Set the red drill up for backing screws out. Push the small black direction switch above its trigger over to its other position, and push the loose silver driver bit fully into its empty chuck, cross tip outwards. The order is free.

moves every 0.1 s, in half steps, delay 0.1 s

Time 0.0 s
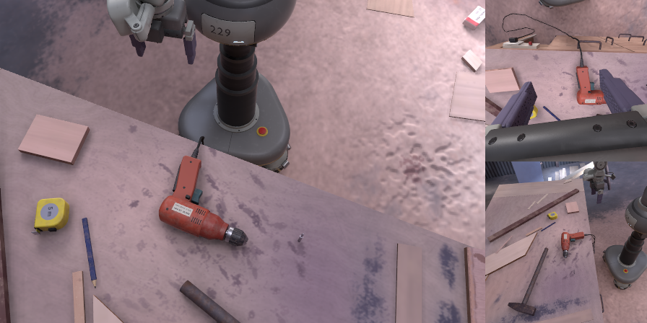C565 R464670392500600500599500483094e489557452

hold
R500504500
R500516500e500518500
R500536500e500536500
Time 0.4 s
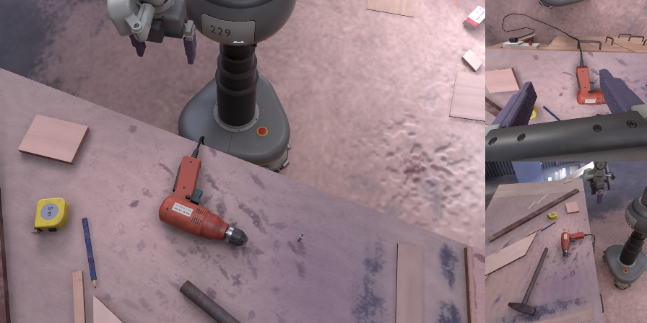C565 R464670392500600500599500483094e489557452

R500554500e500552498
R500566500e499558494
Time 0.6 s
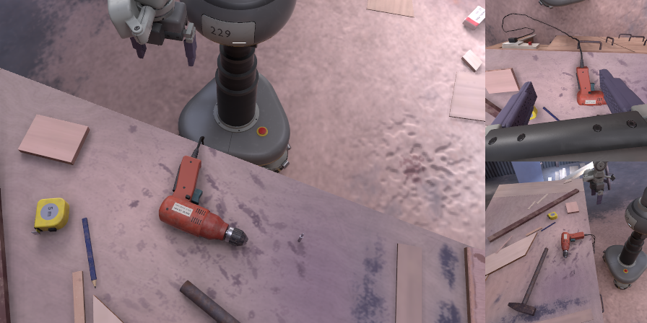C565 R464672392500600500599500483094e489559452

R500564500e499558496
R500562500e498558498
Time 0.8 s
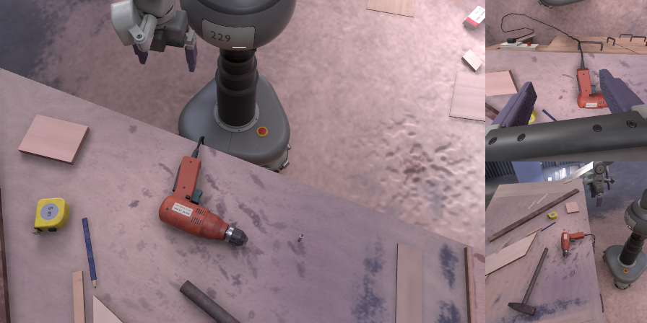C565 R464677392500600500599500483094e489564451

R500556502e500556502
R500550502e501554504
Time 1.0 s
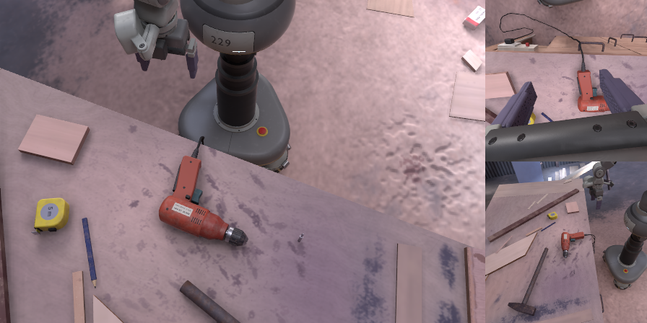C565 R464683392500600500599500483094e489569451

R500536500e503548509
R500520500
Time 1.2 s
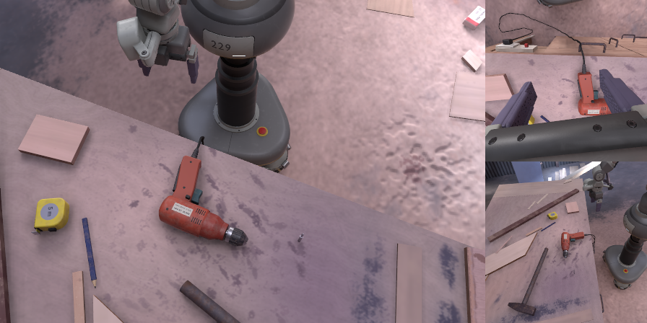C565 R464688392500600500599500483094e489575451

hold
hold
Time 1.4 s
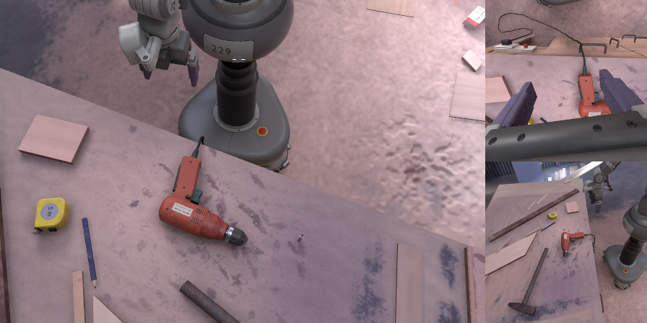C565 R464689392500600500599500483094e489577452

hold
R508510477492500501460
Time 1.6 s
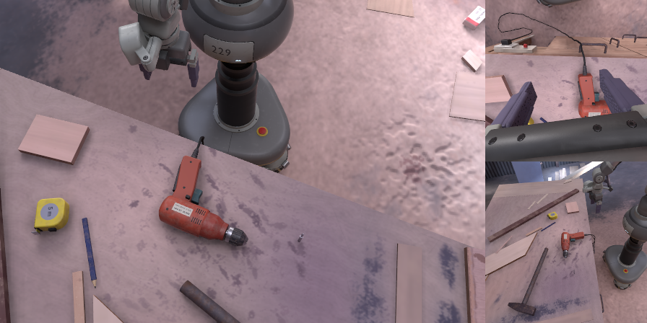C565 R464689392500600500599500483094e489577452

R514520450483500503460
R524534413473500506460
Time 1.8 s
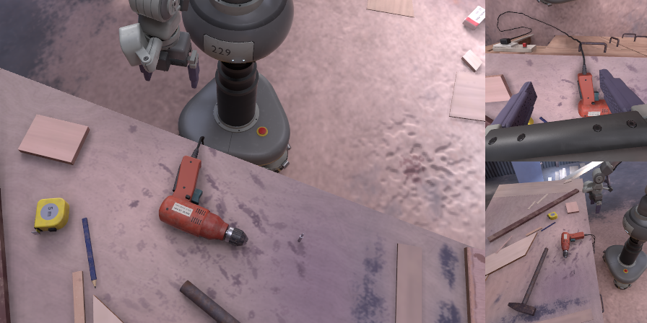C565 R464690390500600498599500483094e489577452

R530544387465500507500
R534554374458500508500
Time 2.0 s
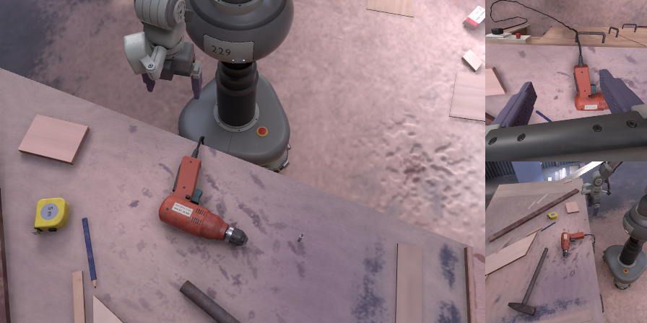C565 R466693383498600491599500483092e489578449

R532560371454502507460
R528566373452502509460
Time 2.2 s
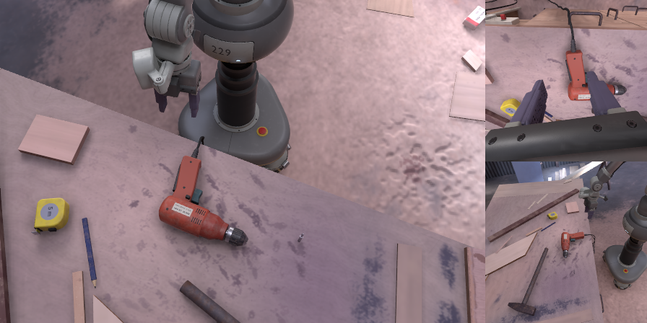C565 R469698373496598480599500483054e489580444

R524572374452502509460
R517580379452500509460
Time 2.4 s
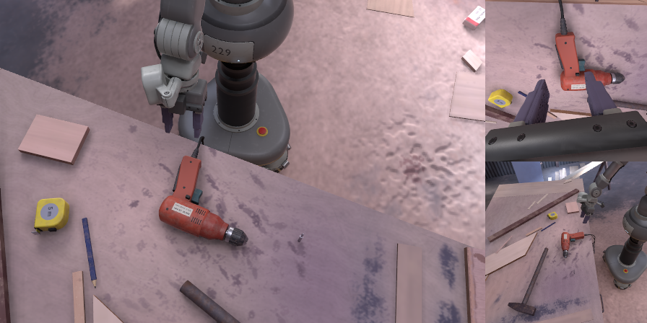C565 R471703362494594468598500482054e489584438

R514586389454500507460
R506584410465500507475
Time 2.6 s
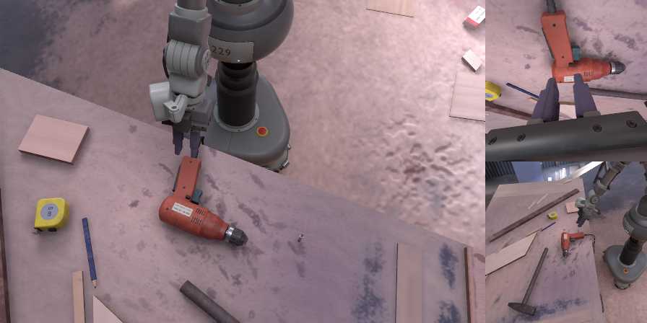C565 R473711350491588453598500482014e487591427

R502572434475500504500
R498548459
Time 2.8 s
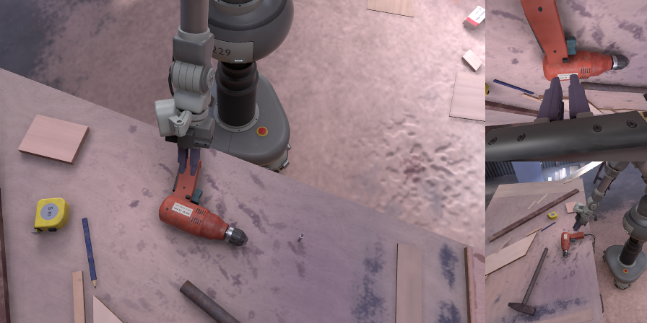C565 R473717345490585448598500482014e486594423

hold
hold
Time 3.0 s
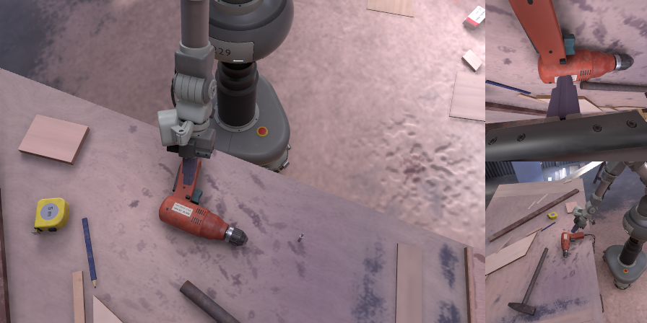C565 R473721342490583445598500482000e485599418

R500502500
hold
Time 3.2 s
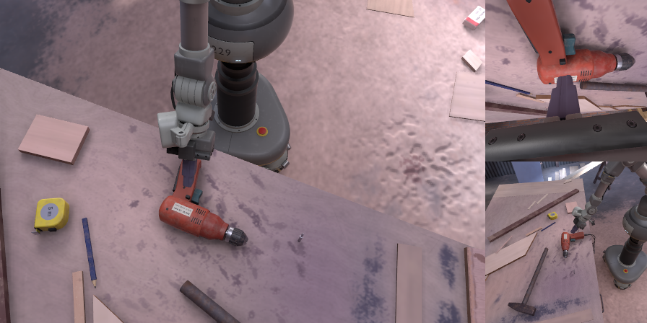C565 R473721341490582444598500482000e484600417

hold
hold
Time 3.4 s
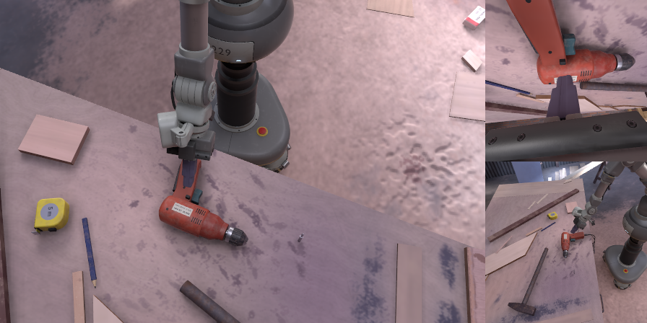C565 R473721341490582444598500482000e484600417

hold
R498514488
R496528475
R495544469
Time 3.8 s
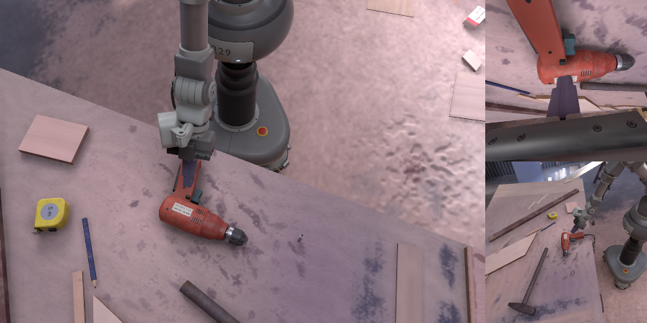C565 R473721341490582444598500482000e484600417

R494550471
R495546481
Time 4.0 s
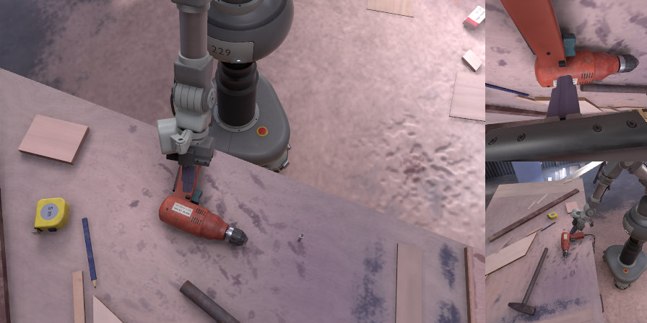C565 R472725339490582444598500482000e484604414

R496538489
R499530496
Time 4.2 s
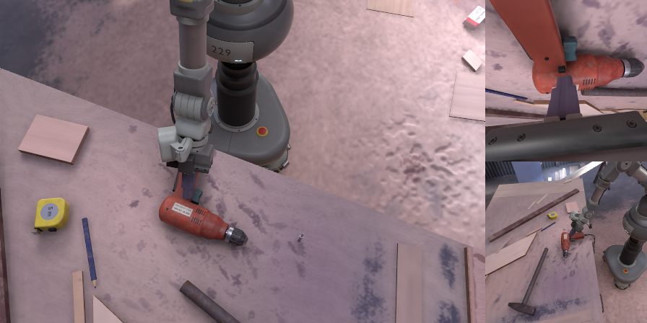C565 R472729336490582444598500482000e483607411

R498522498
R500518498
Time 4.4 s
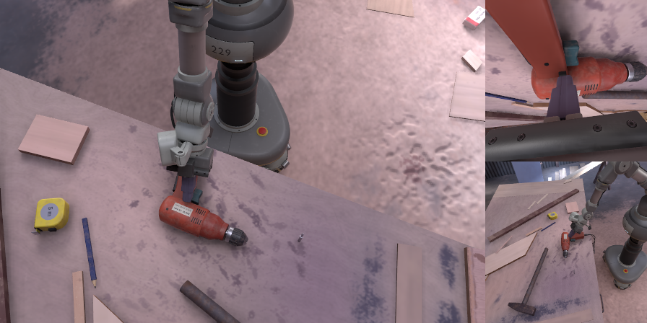C565 R472731336490582444598500482000e482609410

hold
hold
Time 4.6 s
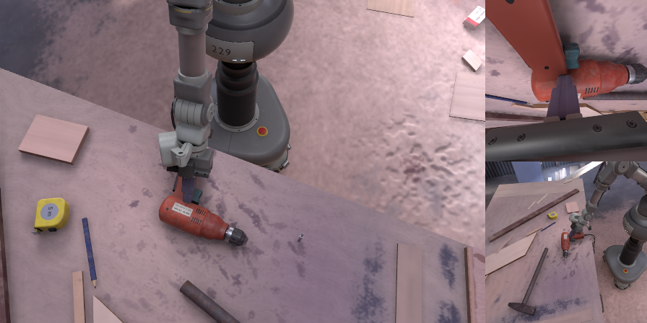C565 R472732336490582444598500482000e482610409

hold
R505488497
R515466496500500500540
R542438492498494500500
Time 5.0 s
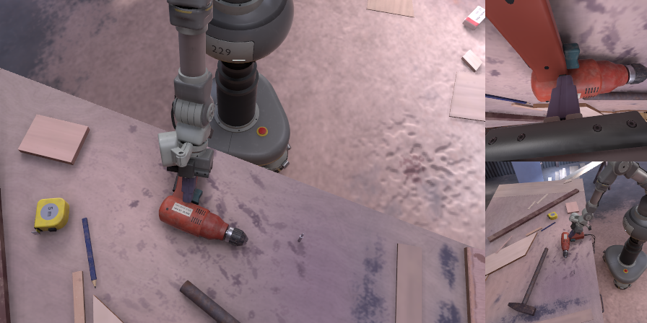C565 R472732336490582444598500482000e483610409

R572422493498488500500
R601428490496480499500
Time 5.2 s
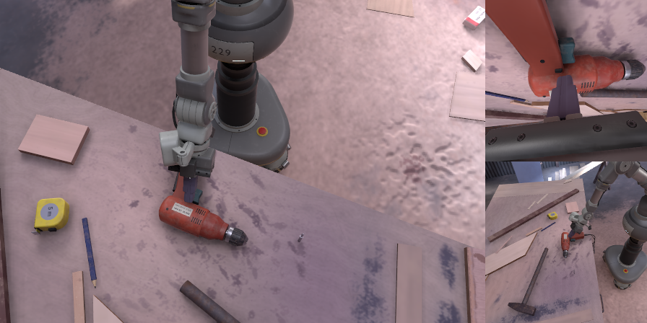C565 R474729335490582444598500483000e485607411

R618442486496478499500
R626458485494476499500
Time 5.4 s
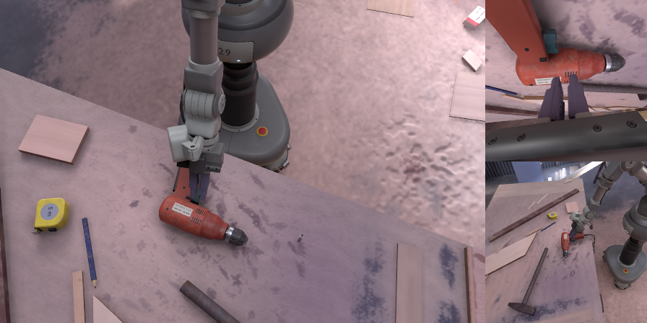C565 R481722335493582443599500487023e489603414

R630470484494476499500
R634480483494474499500
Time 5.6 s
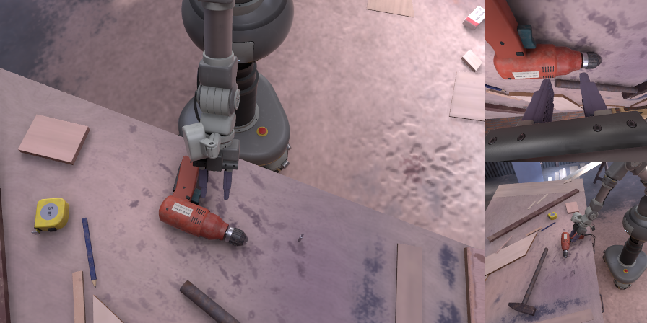C565 R494718333498581441600500495040e496600416

R635490481494474499500
R635500479494474499500
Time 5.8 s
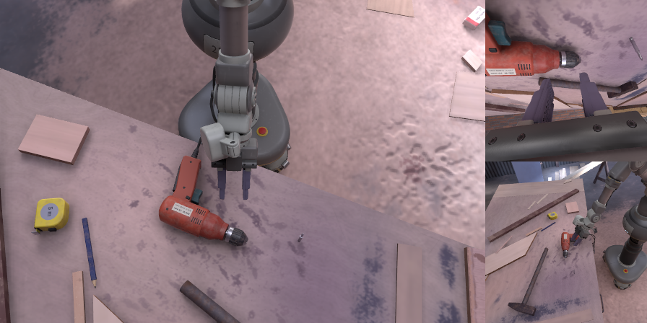C565 R502716332501580440600499501040e498600416

R633510476494476501500
R631522476494476501500
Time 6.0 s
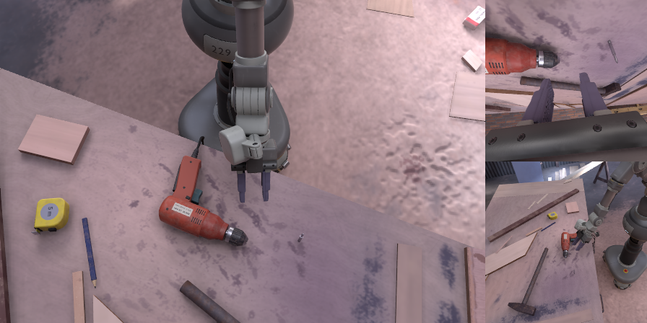C565 R513716330506579439600499508040e503601415

R624532473494476499500
R597544473496482499500
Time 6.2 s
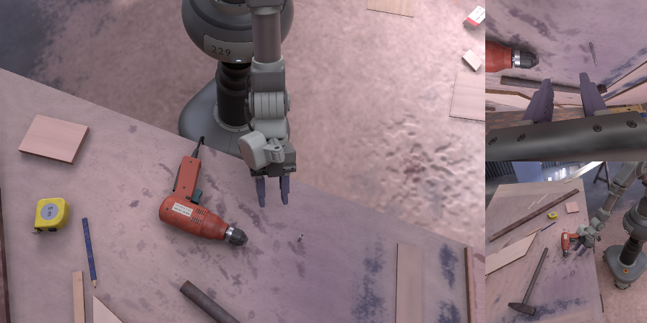C565 R523717328509578438599500515040e508603414

R567548474496488499500
R537536482498494500500
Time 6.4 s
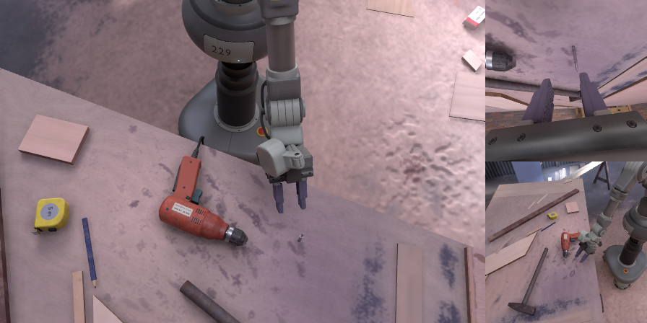C565 R533721326513577438598500521040e512607411

hold
hold
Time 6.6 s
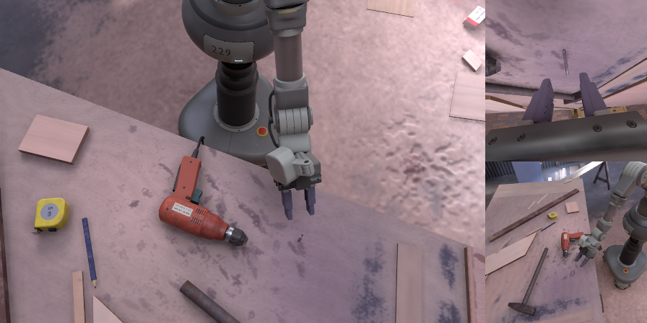C565 R537725324514577438597500523040e514611409

hold
hold
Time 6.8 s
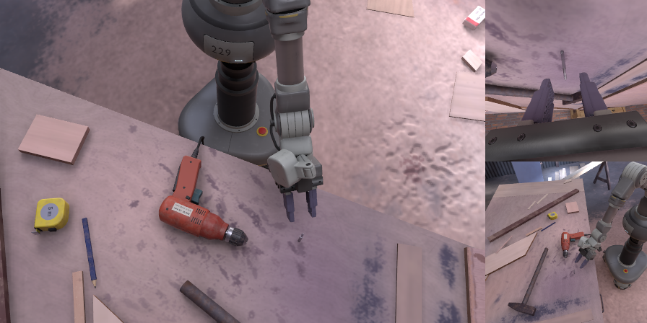C565 R538725324515577438597500523040e515611408

R501514492488500496500
R503528482479500495500
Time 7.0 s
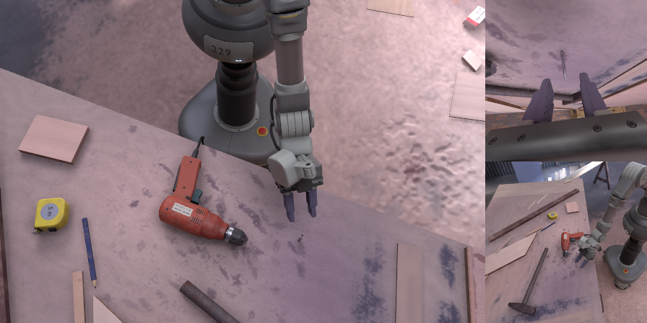C565 R538725324515577437597500523040e515611408

R504540472469500493500
R505542466463500490500
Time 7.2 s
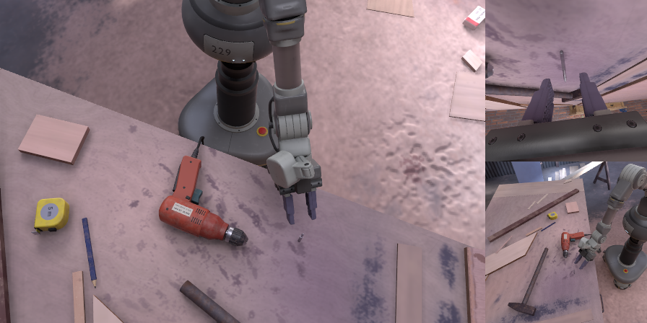C565 R538728322516572433597500523040e514614406

R507540467461500490500
R507538469465500490500
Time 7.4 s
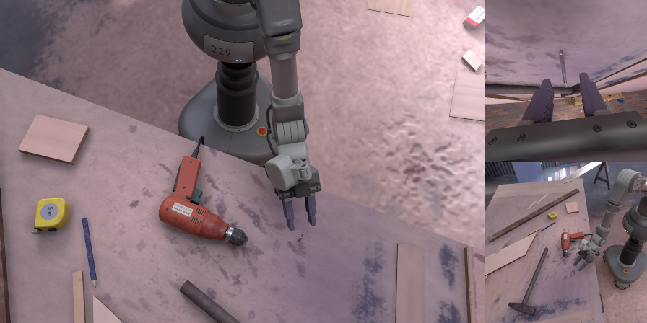C565 R538731319518564426597500523040e512619403

R506532473475500494500
R505526479
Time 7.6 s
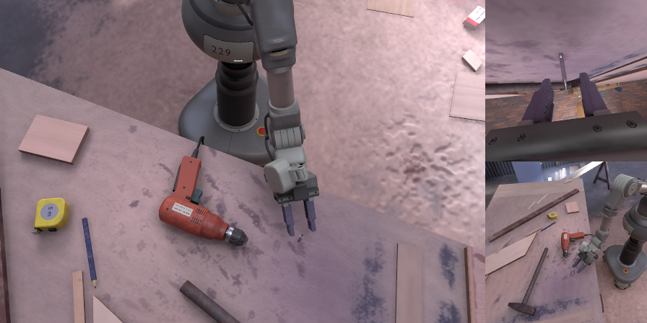C565 R539735317519557420597500523040e511625400

R502516486
hold
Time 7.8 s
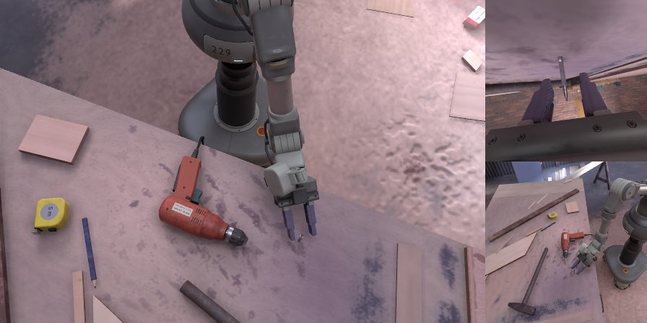C565 R539737315520553418597500523040e511629398

hold
R500500500500500500460
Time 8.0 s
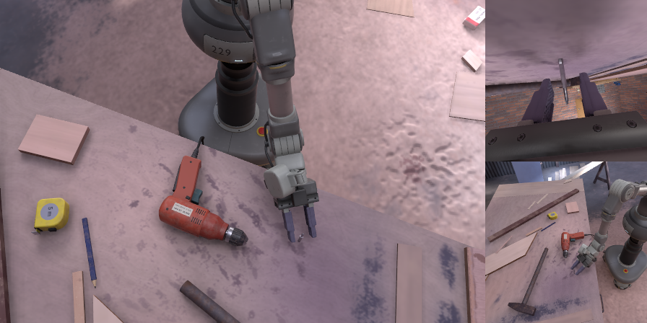C565 R539737314520553418597500523040e511631397

hold
hold
hold
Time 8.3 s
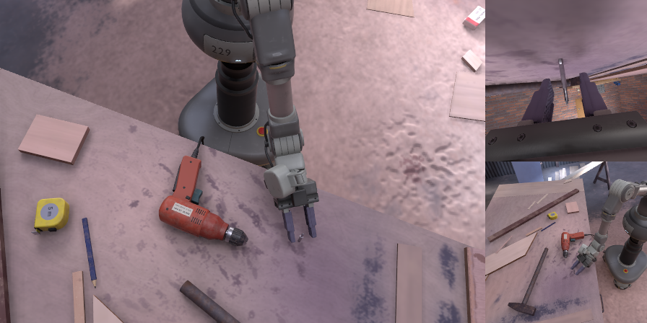C565 R539737314520553418597500523037e511631397

hold
hold
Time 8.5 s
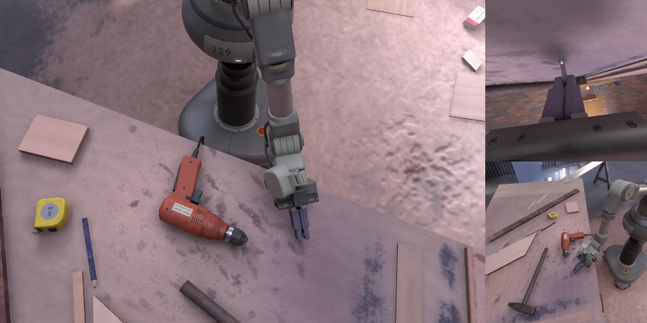C565 R539737314520553418597500523005e511631397

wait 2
R498490500504500511500
R496484501509500522500
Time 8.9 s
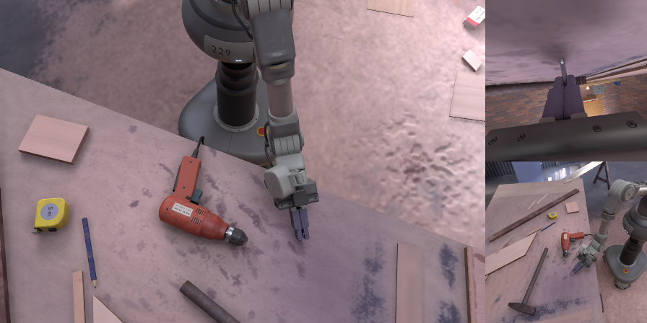C565 R539737314520553418597500523005e511631397

R494478499513500532500
R490478498516500539500
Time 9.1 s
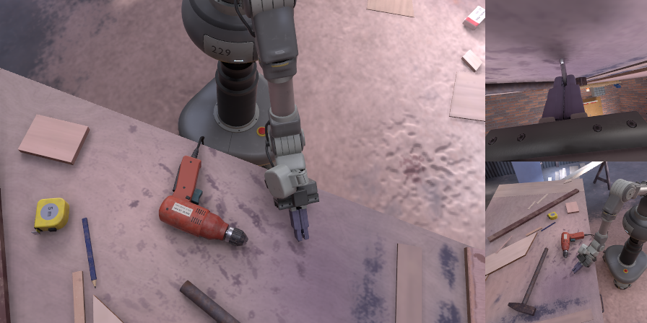C565 R539736314516556419597506524005e516627399

R486480496517500543500
R485482496517500545500
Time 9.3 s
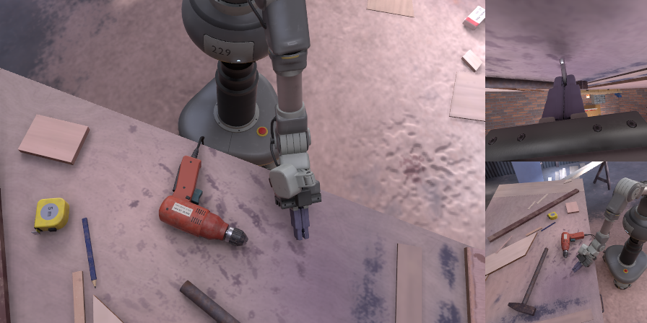C565 R538735314512560421596513524005e519626401

R483484493517502545500
R481486489517502545500
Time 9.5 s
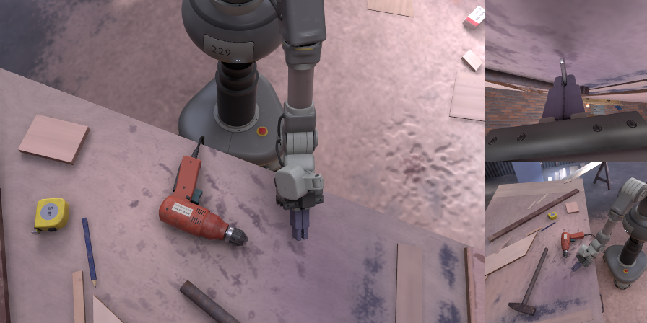C565 R537734314504565424594523526005e527625404

R480490487517502545500
R478492486517500545500
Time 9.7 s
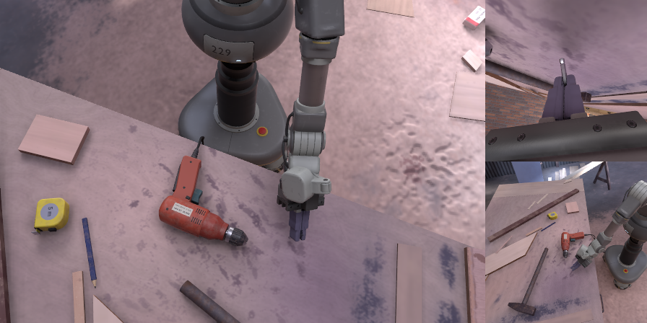C565 R535733313496569428590533527005e536626407

R478496486517500545500
R478498486515500545500
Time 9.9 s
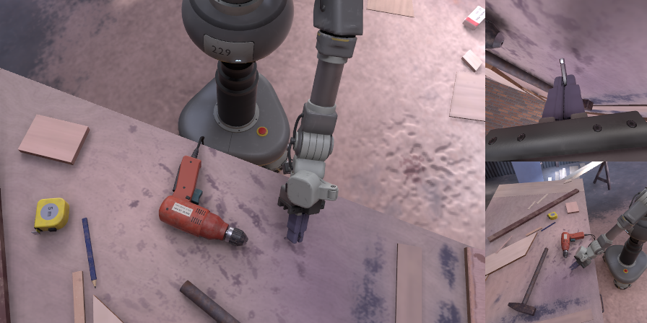C565 R533733312487572431586543529005e546630411

R480502487515500547500
R480504487515500547500
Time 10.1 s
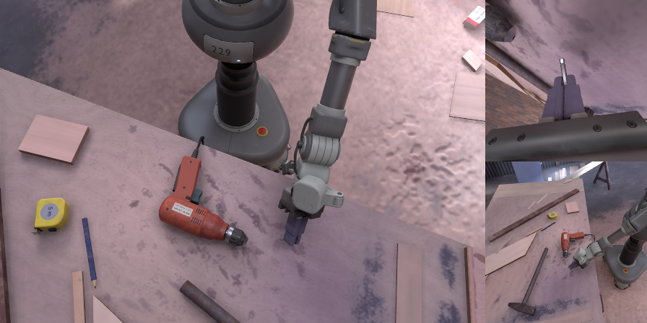C565 R531733311479573435580551531005e555637414

R480508489517500547500e551620524
R477510490517500547500
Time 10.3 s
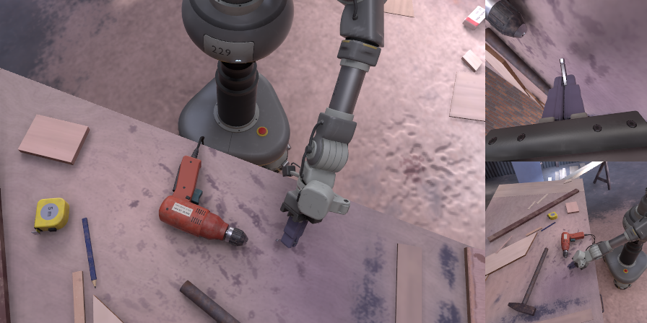C565 R530733310469572438573560534005e561646417

R479512493517500545500
R479512493517500545500
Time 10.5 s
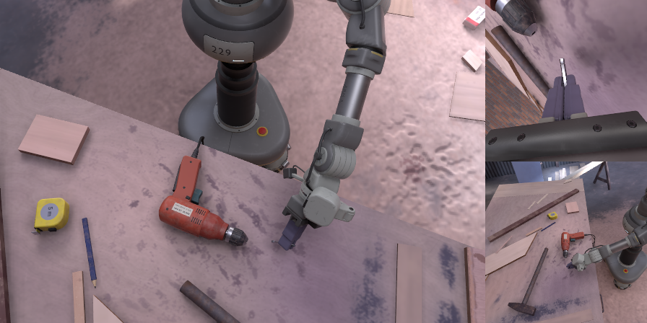C565 R528734309460571442564567537005e564656418

R479514495517500545500
R479514495517500545500
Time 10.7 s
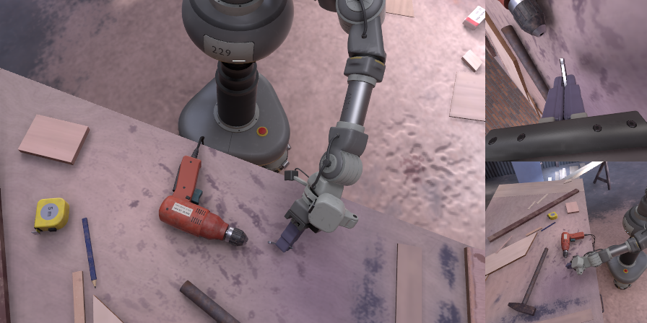C565 R526735308451568445556573541005e565663418

R478514497515500545500
R478512497515500545500
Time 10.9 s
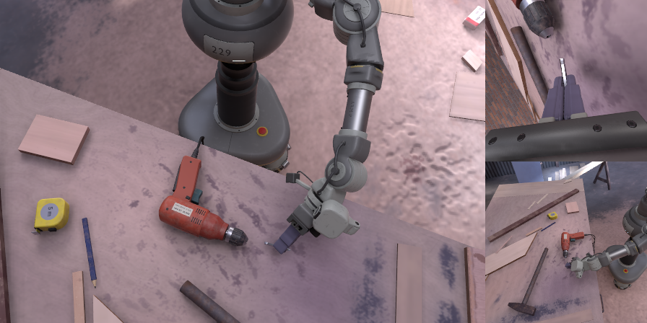C565 R525736308443564448546577544005e564670417

R478514499517500545500
R480514501517500543500
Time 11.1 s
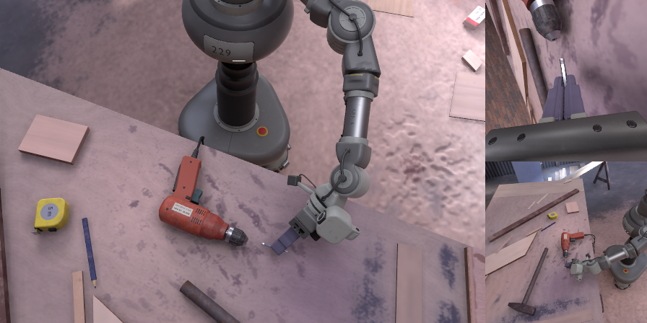C565 R523737307435558451536580548005e561676416

R477516504513500532500
R477514506507500519500
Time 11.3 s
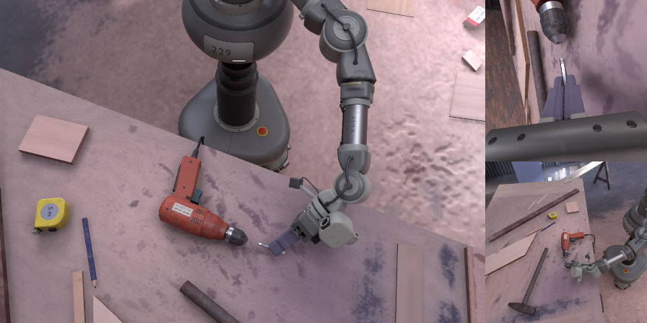C565 R521738307428552454526581552005e558681414

R481510505
hold
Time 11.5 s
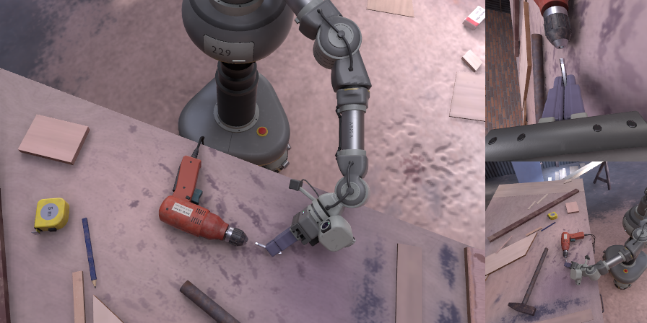C565 R519740308424547455519582554005e556685414

hold
hold
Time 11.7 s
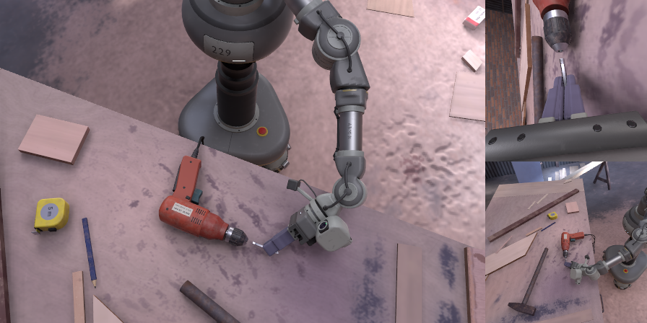C565 R518740308424547456519582554005e556685414

hold
R493500503
R487500504
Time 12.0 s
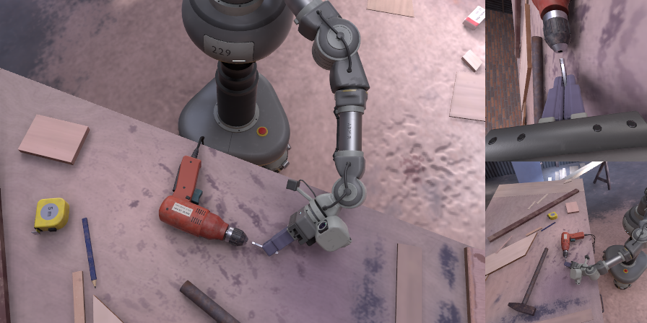C565 R518740308424547456519582554005e556685414

R483500505
R483498505
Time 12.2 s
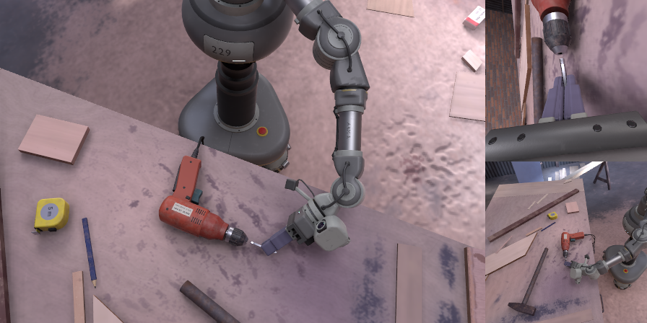C565 R517741308424547456519582554005e556685414

R485498506
R487498506
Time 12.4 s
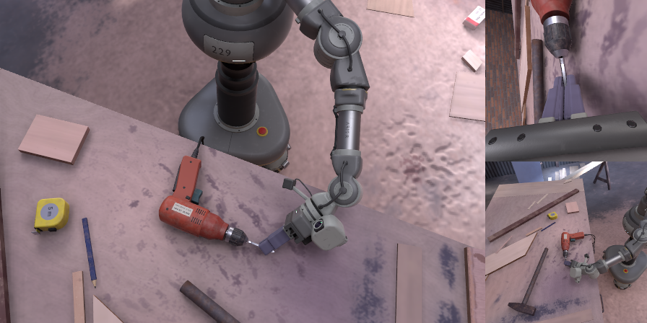C565 R515740309424547456519582554005e557684415

hold
hold
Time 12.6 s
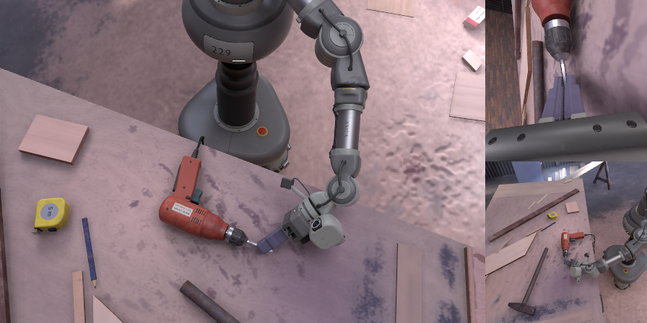C565 R515740309424547455519582554005e558684415

R498500502
hold
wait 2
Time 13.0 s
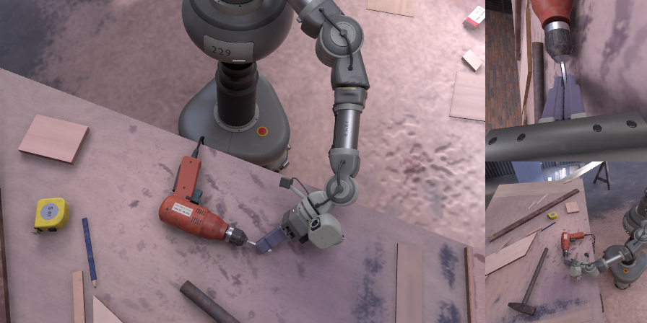C565 R514740309424547456519582554005e558684415

R476498510
R457498517
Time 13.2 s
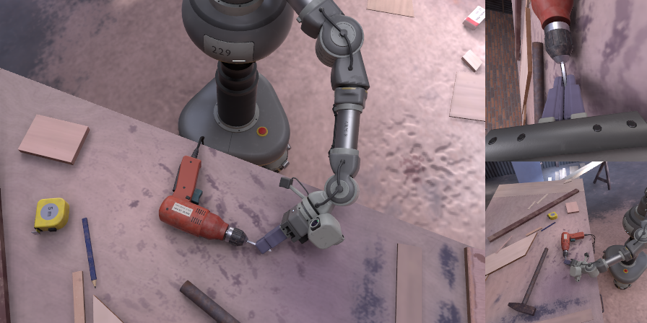C565 R514740309424547455519582554005e558684415

R457496517
hold
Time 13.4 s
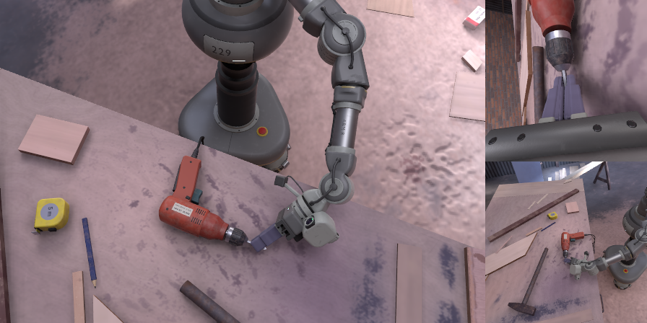C565 R511740311424547455519582554005e559684416

R489498504
R500498500
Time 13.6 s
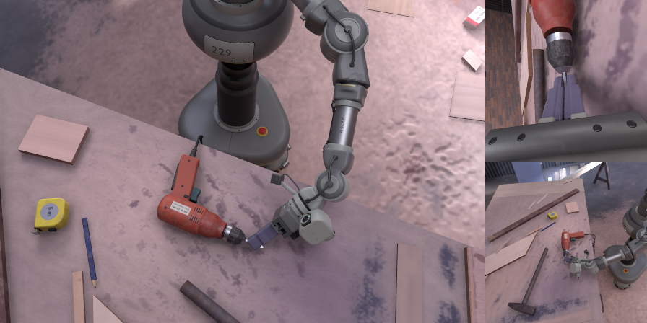C565 R509740311424547455519582554005e560683417

R506498499
hold
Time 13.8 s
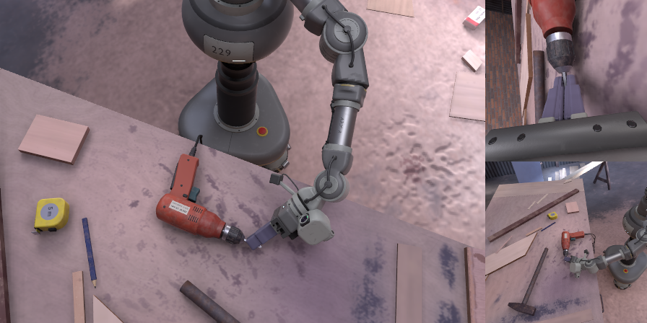C565 R509740311424547456519582554005e560683417

hold
R504498499
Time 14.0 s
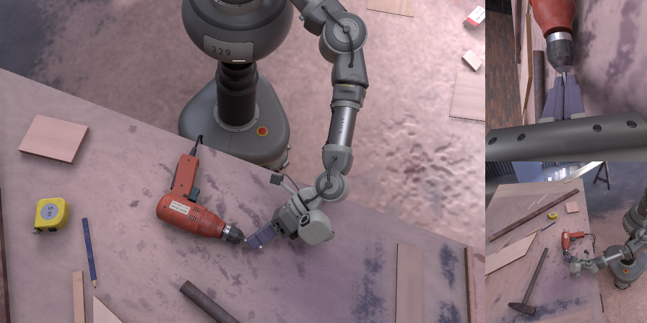C565 R509740311424547456519582554005e560683416

hold
hold
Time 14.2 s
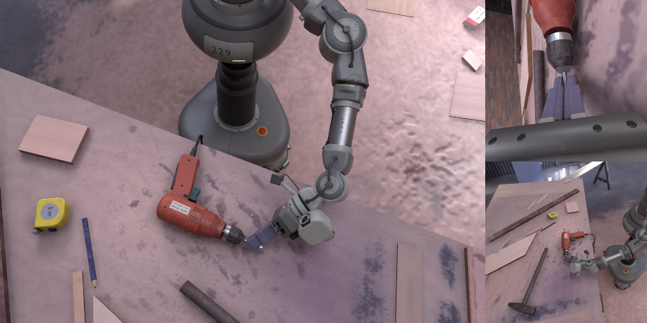C565 R509740311424547456519582554005e560683416

hold
R502498500500500500510
R502498500500500500509e501508506
Re501508506
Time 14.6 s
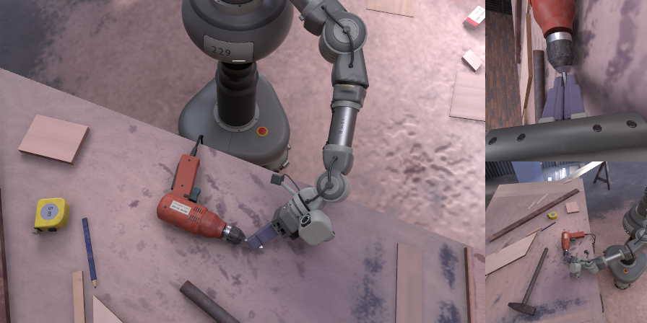C565 R509740311424547456519582554005e560683416

hold
hold
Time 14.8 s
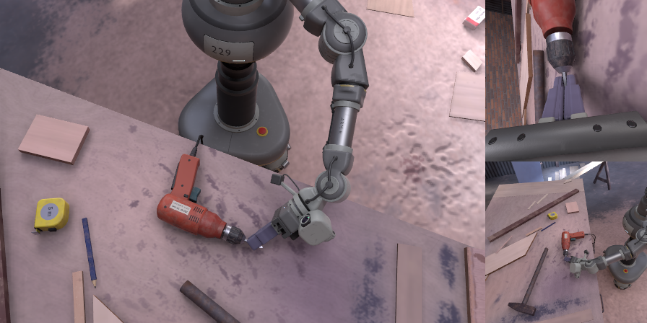C565 R509740311424547456519582555011e560684417

R500500500
R502498500
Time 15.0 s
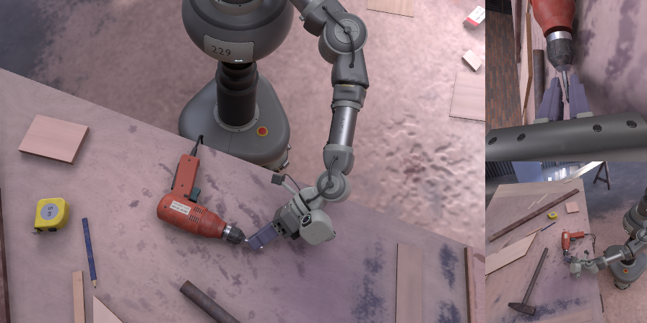C565 R510740311424547456519582555014e560684417

R509492506
R518484513500498500531
R534468526
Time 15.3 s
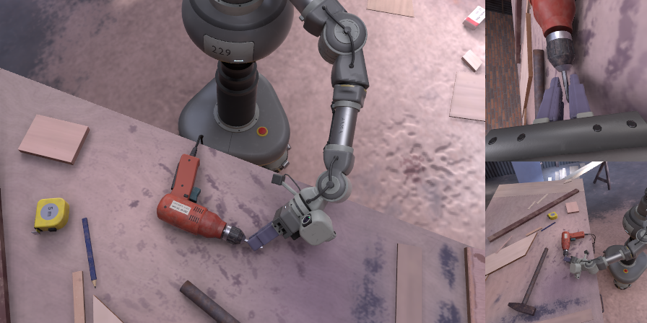C565 R510740312424547456519582555014e561683418

R547450538
R549430548
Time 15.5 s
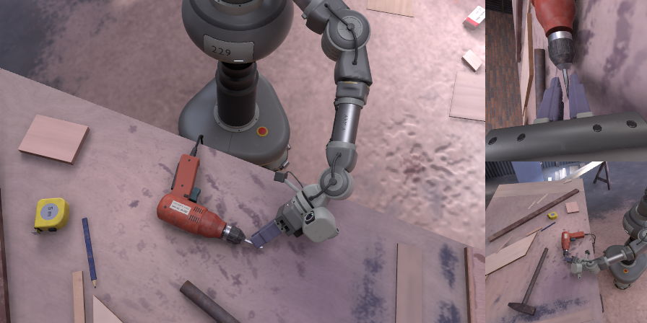C565 R512738313424547455519582555017e562682419

R544418556
R532418552
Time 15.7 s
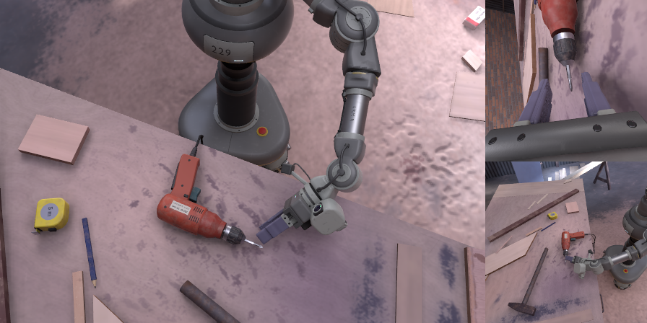C565 R516733316424547455518582555045e567678423

R521430544
R510454528500502502500
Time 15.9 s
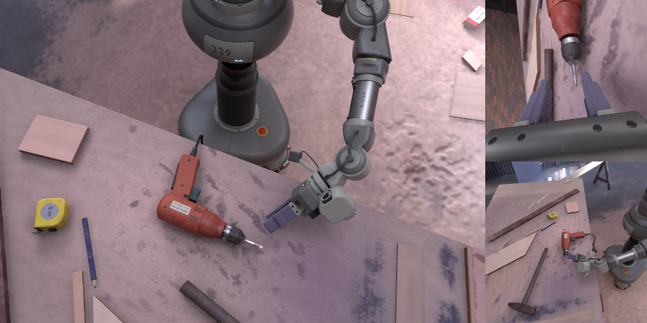C565 R520725322425547455518582555045e574671430

R504476515
hold
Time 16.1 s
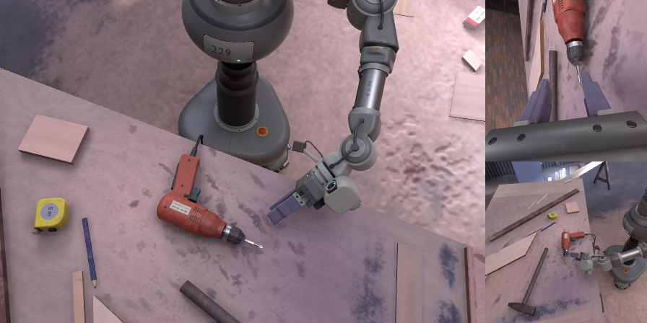C565 R521722324425547455519582555045e574669431

hold
R500498500
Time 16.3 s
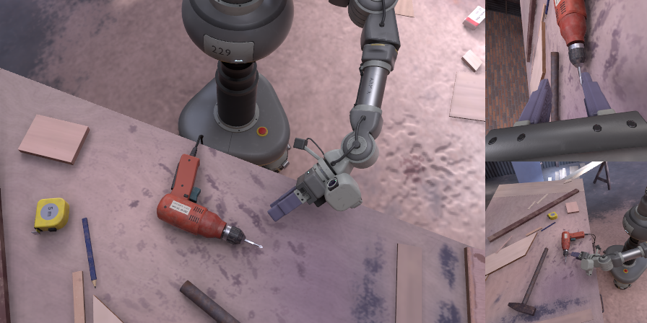C565 R521721324424547455518582554045e575669431

hold
hold
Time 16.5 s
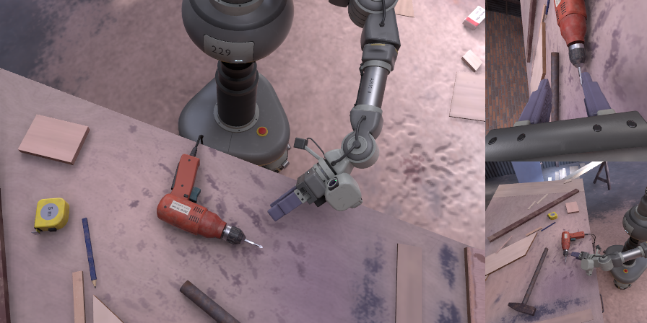C565 R521721324424547455518582554045e575669431

hold
hold
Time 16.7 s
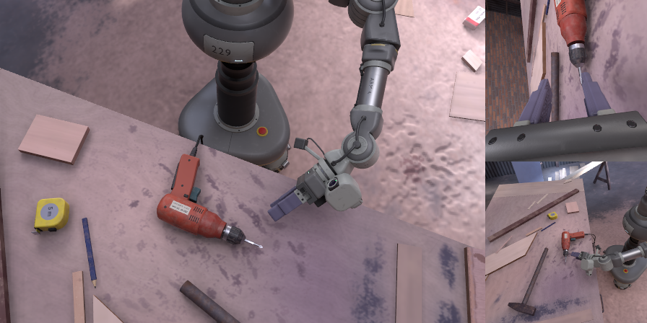C565 R521721324424547455518582554045e575669431

hold
hold
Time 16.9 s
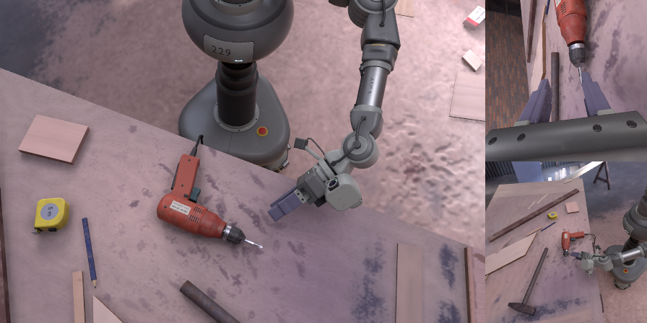C565 R521721324424547455518582554045e575669431

hold
hold
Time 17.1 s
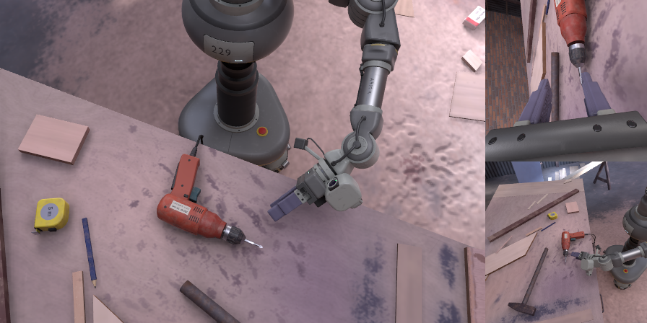C565 R521721324424547455518582554045e575669431

done
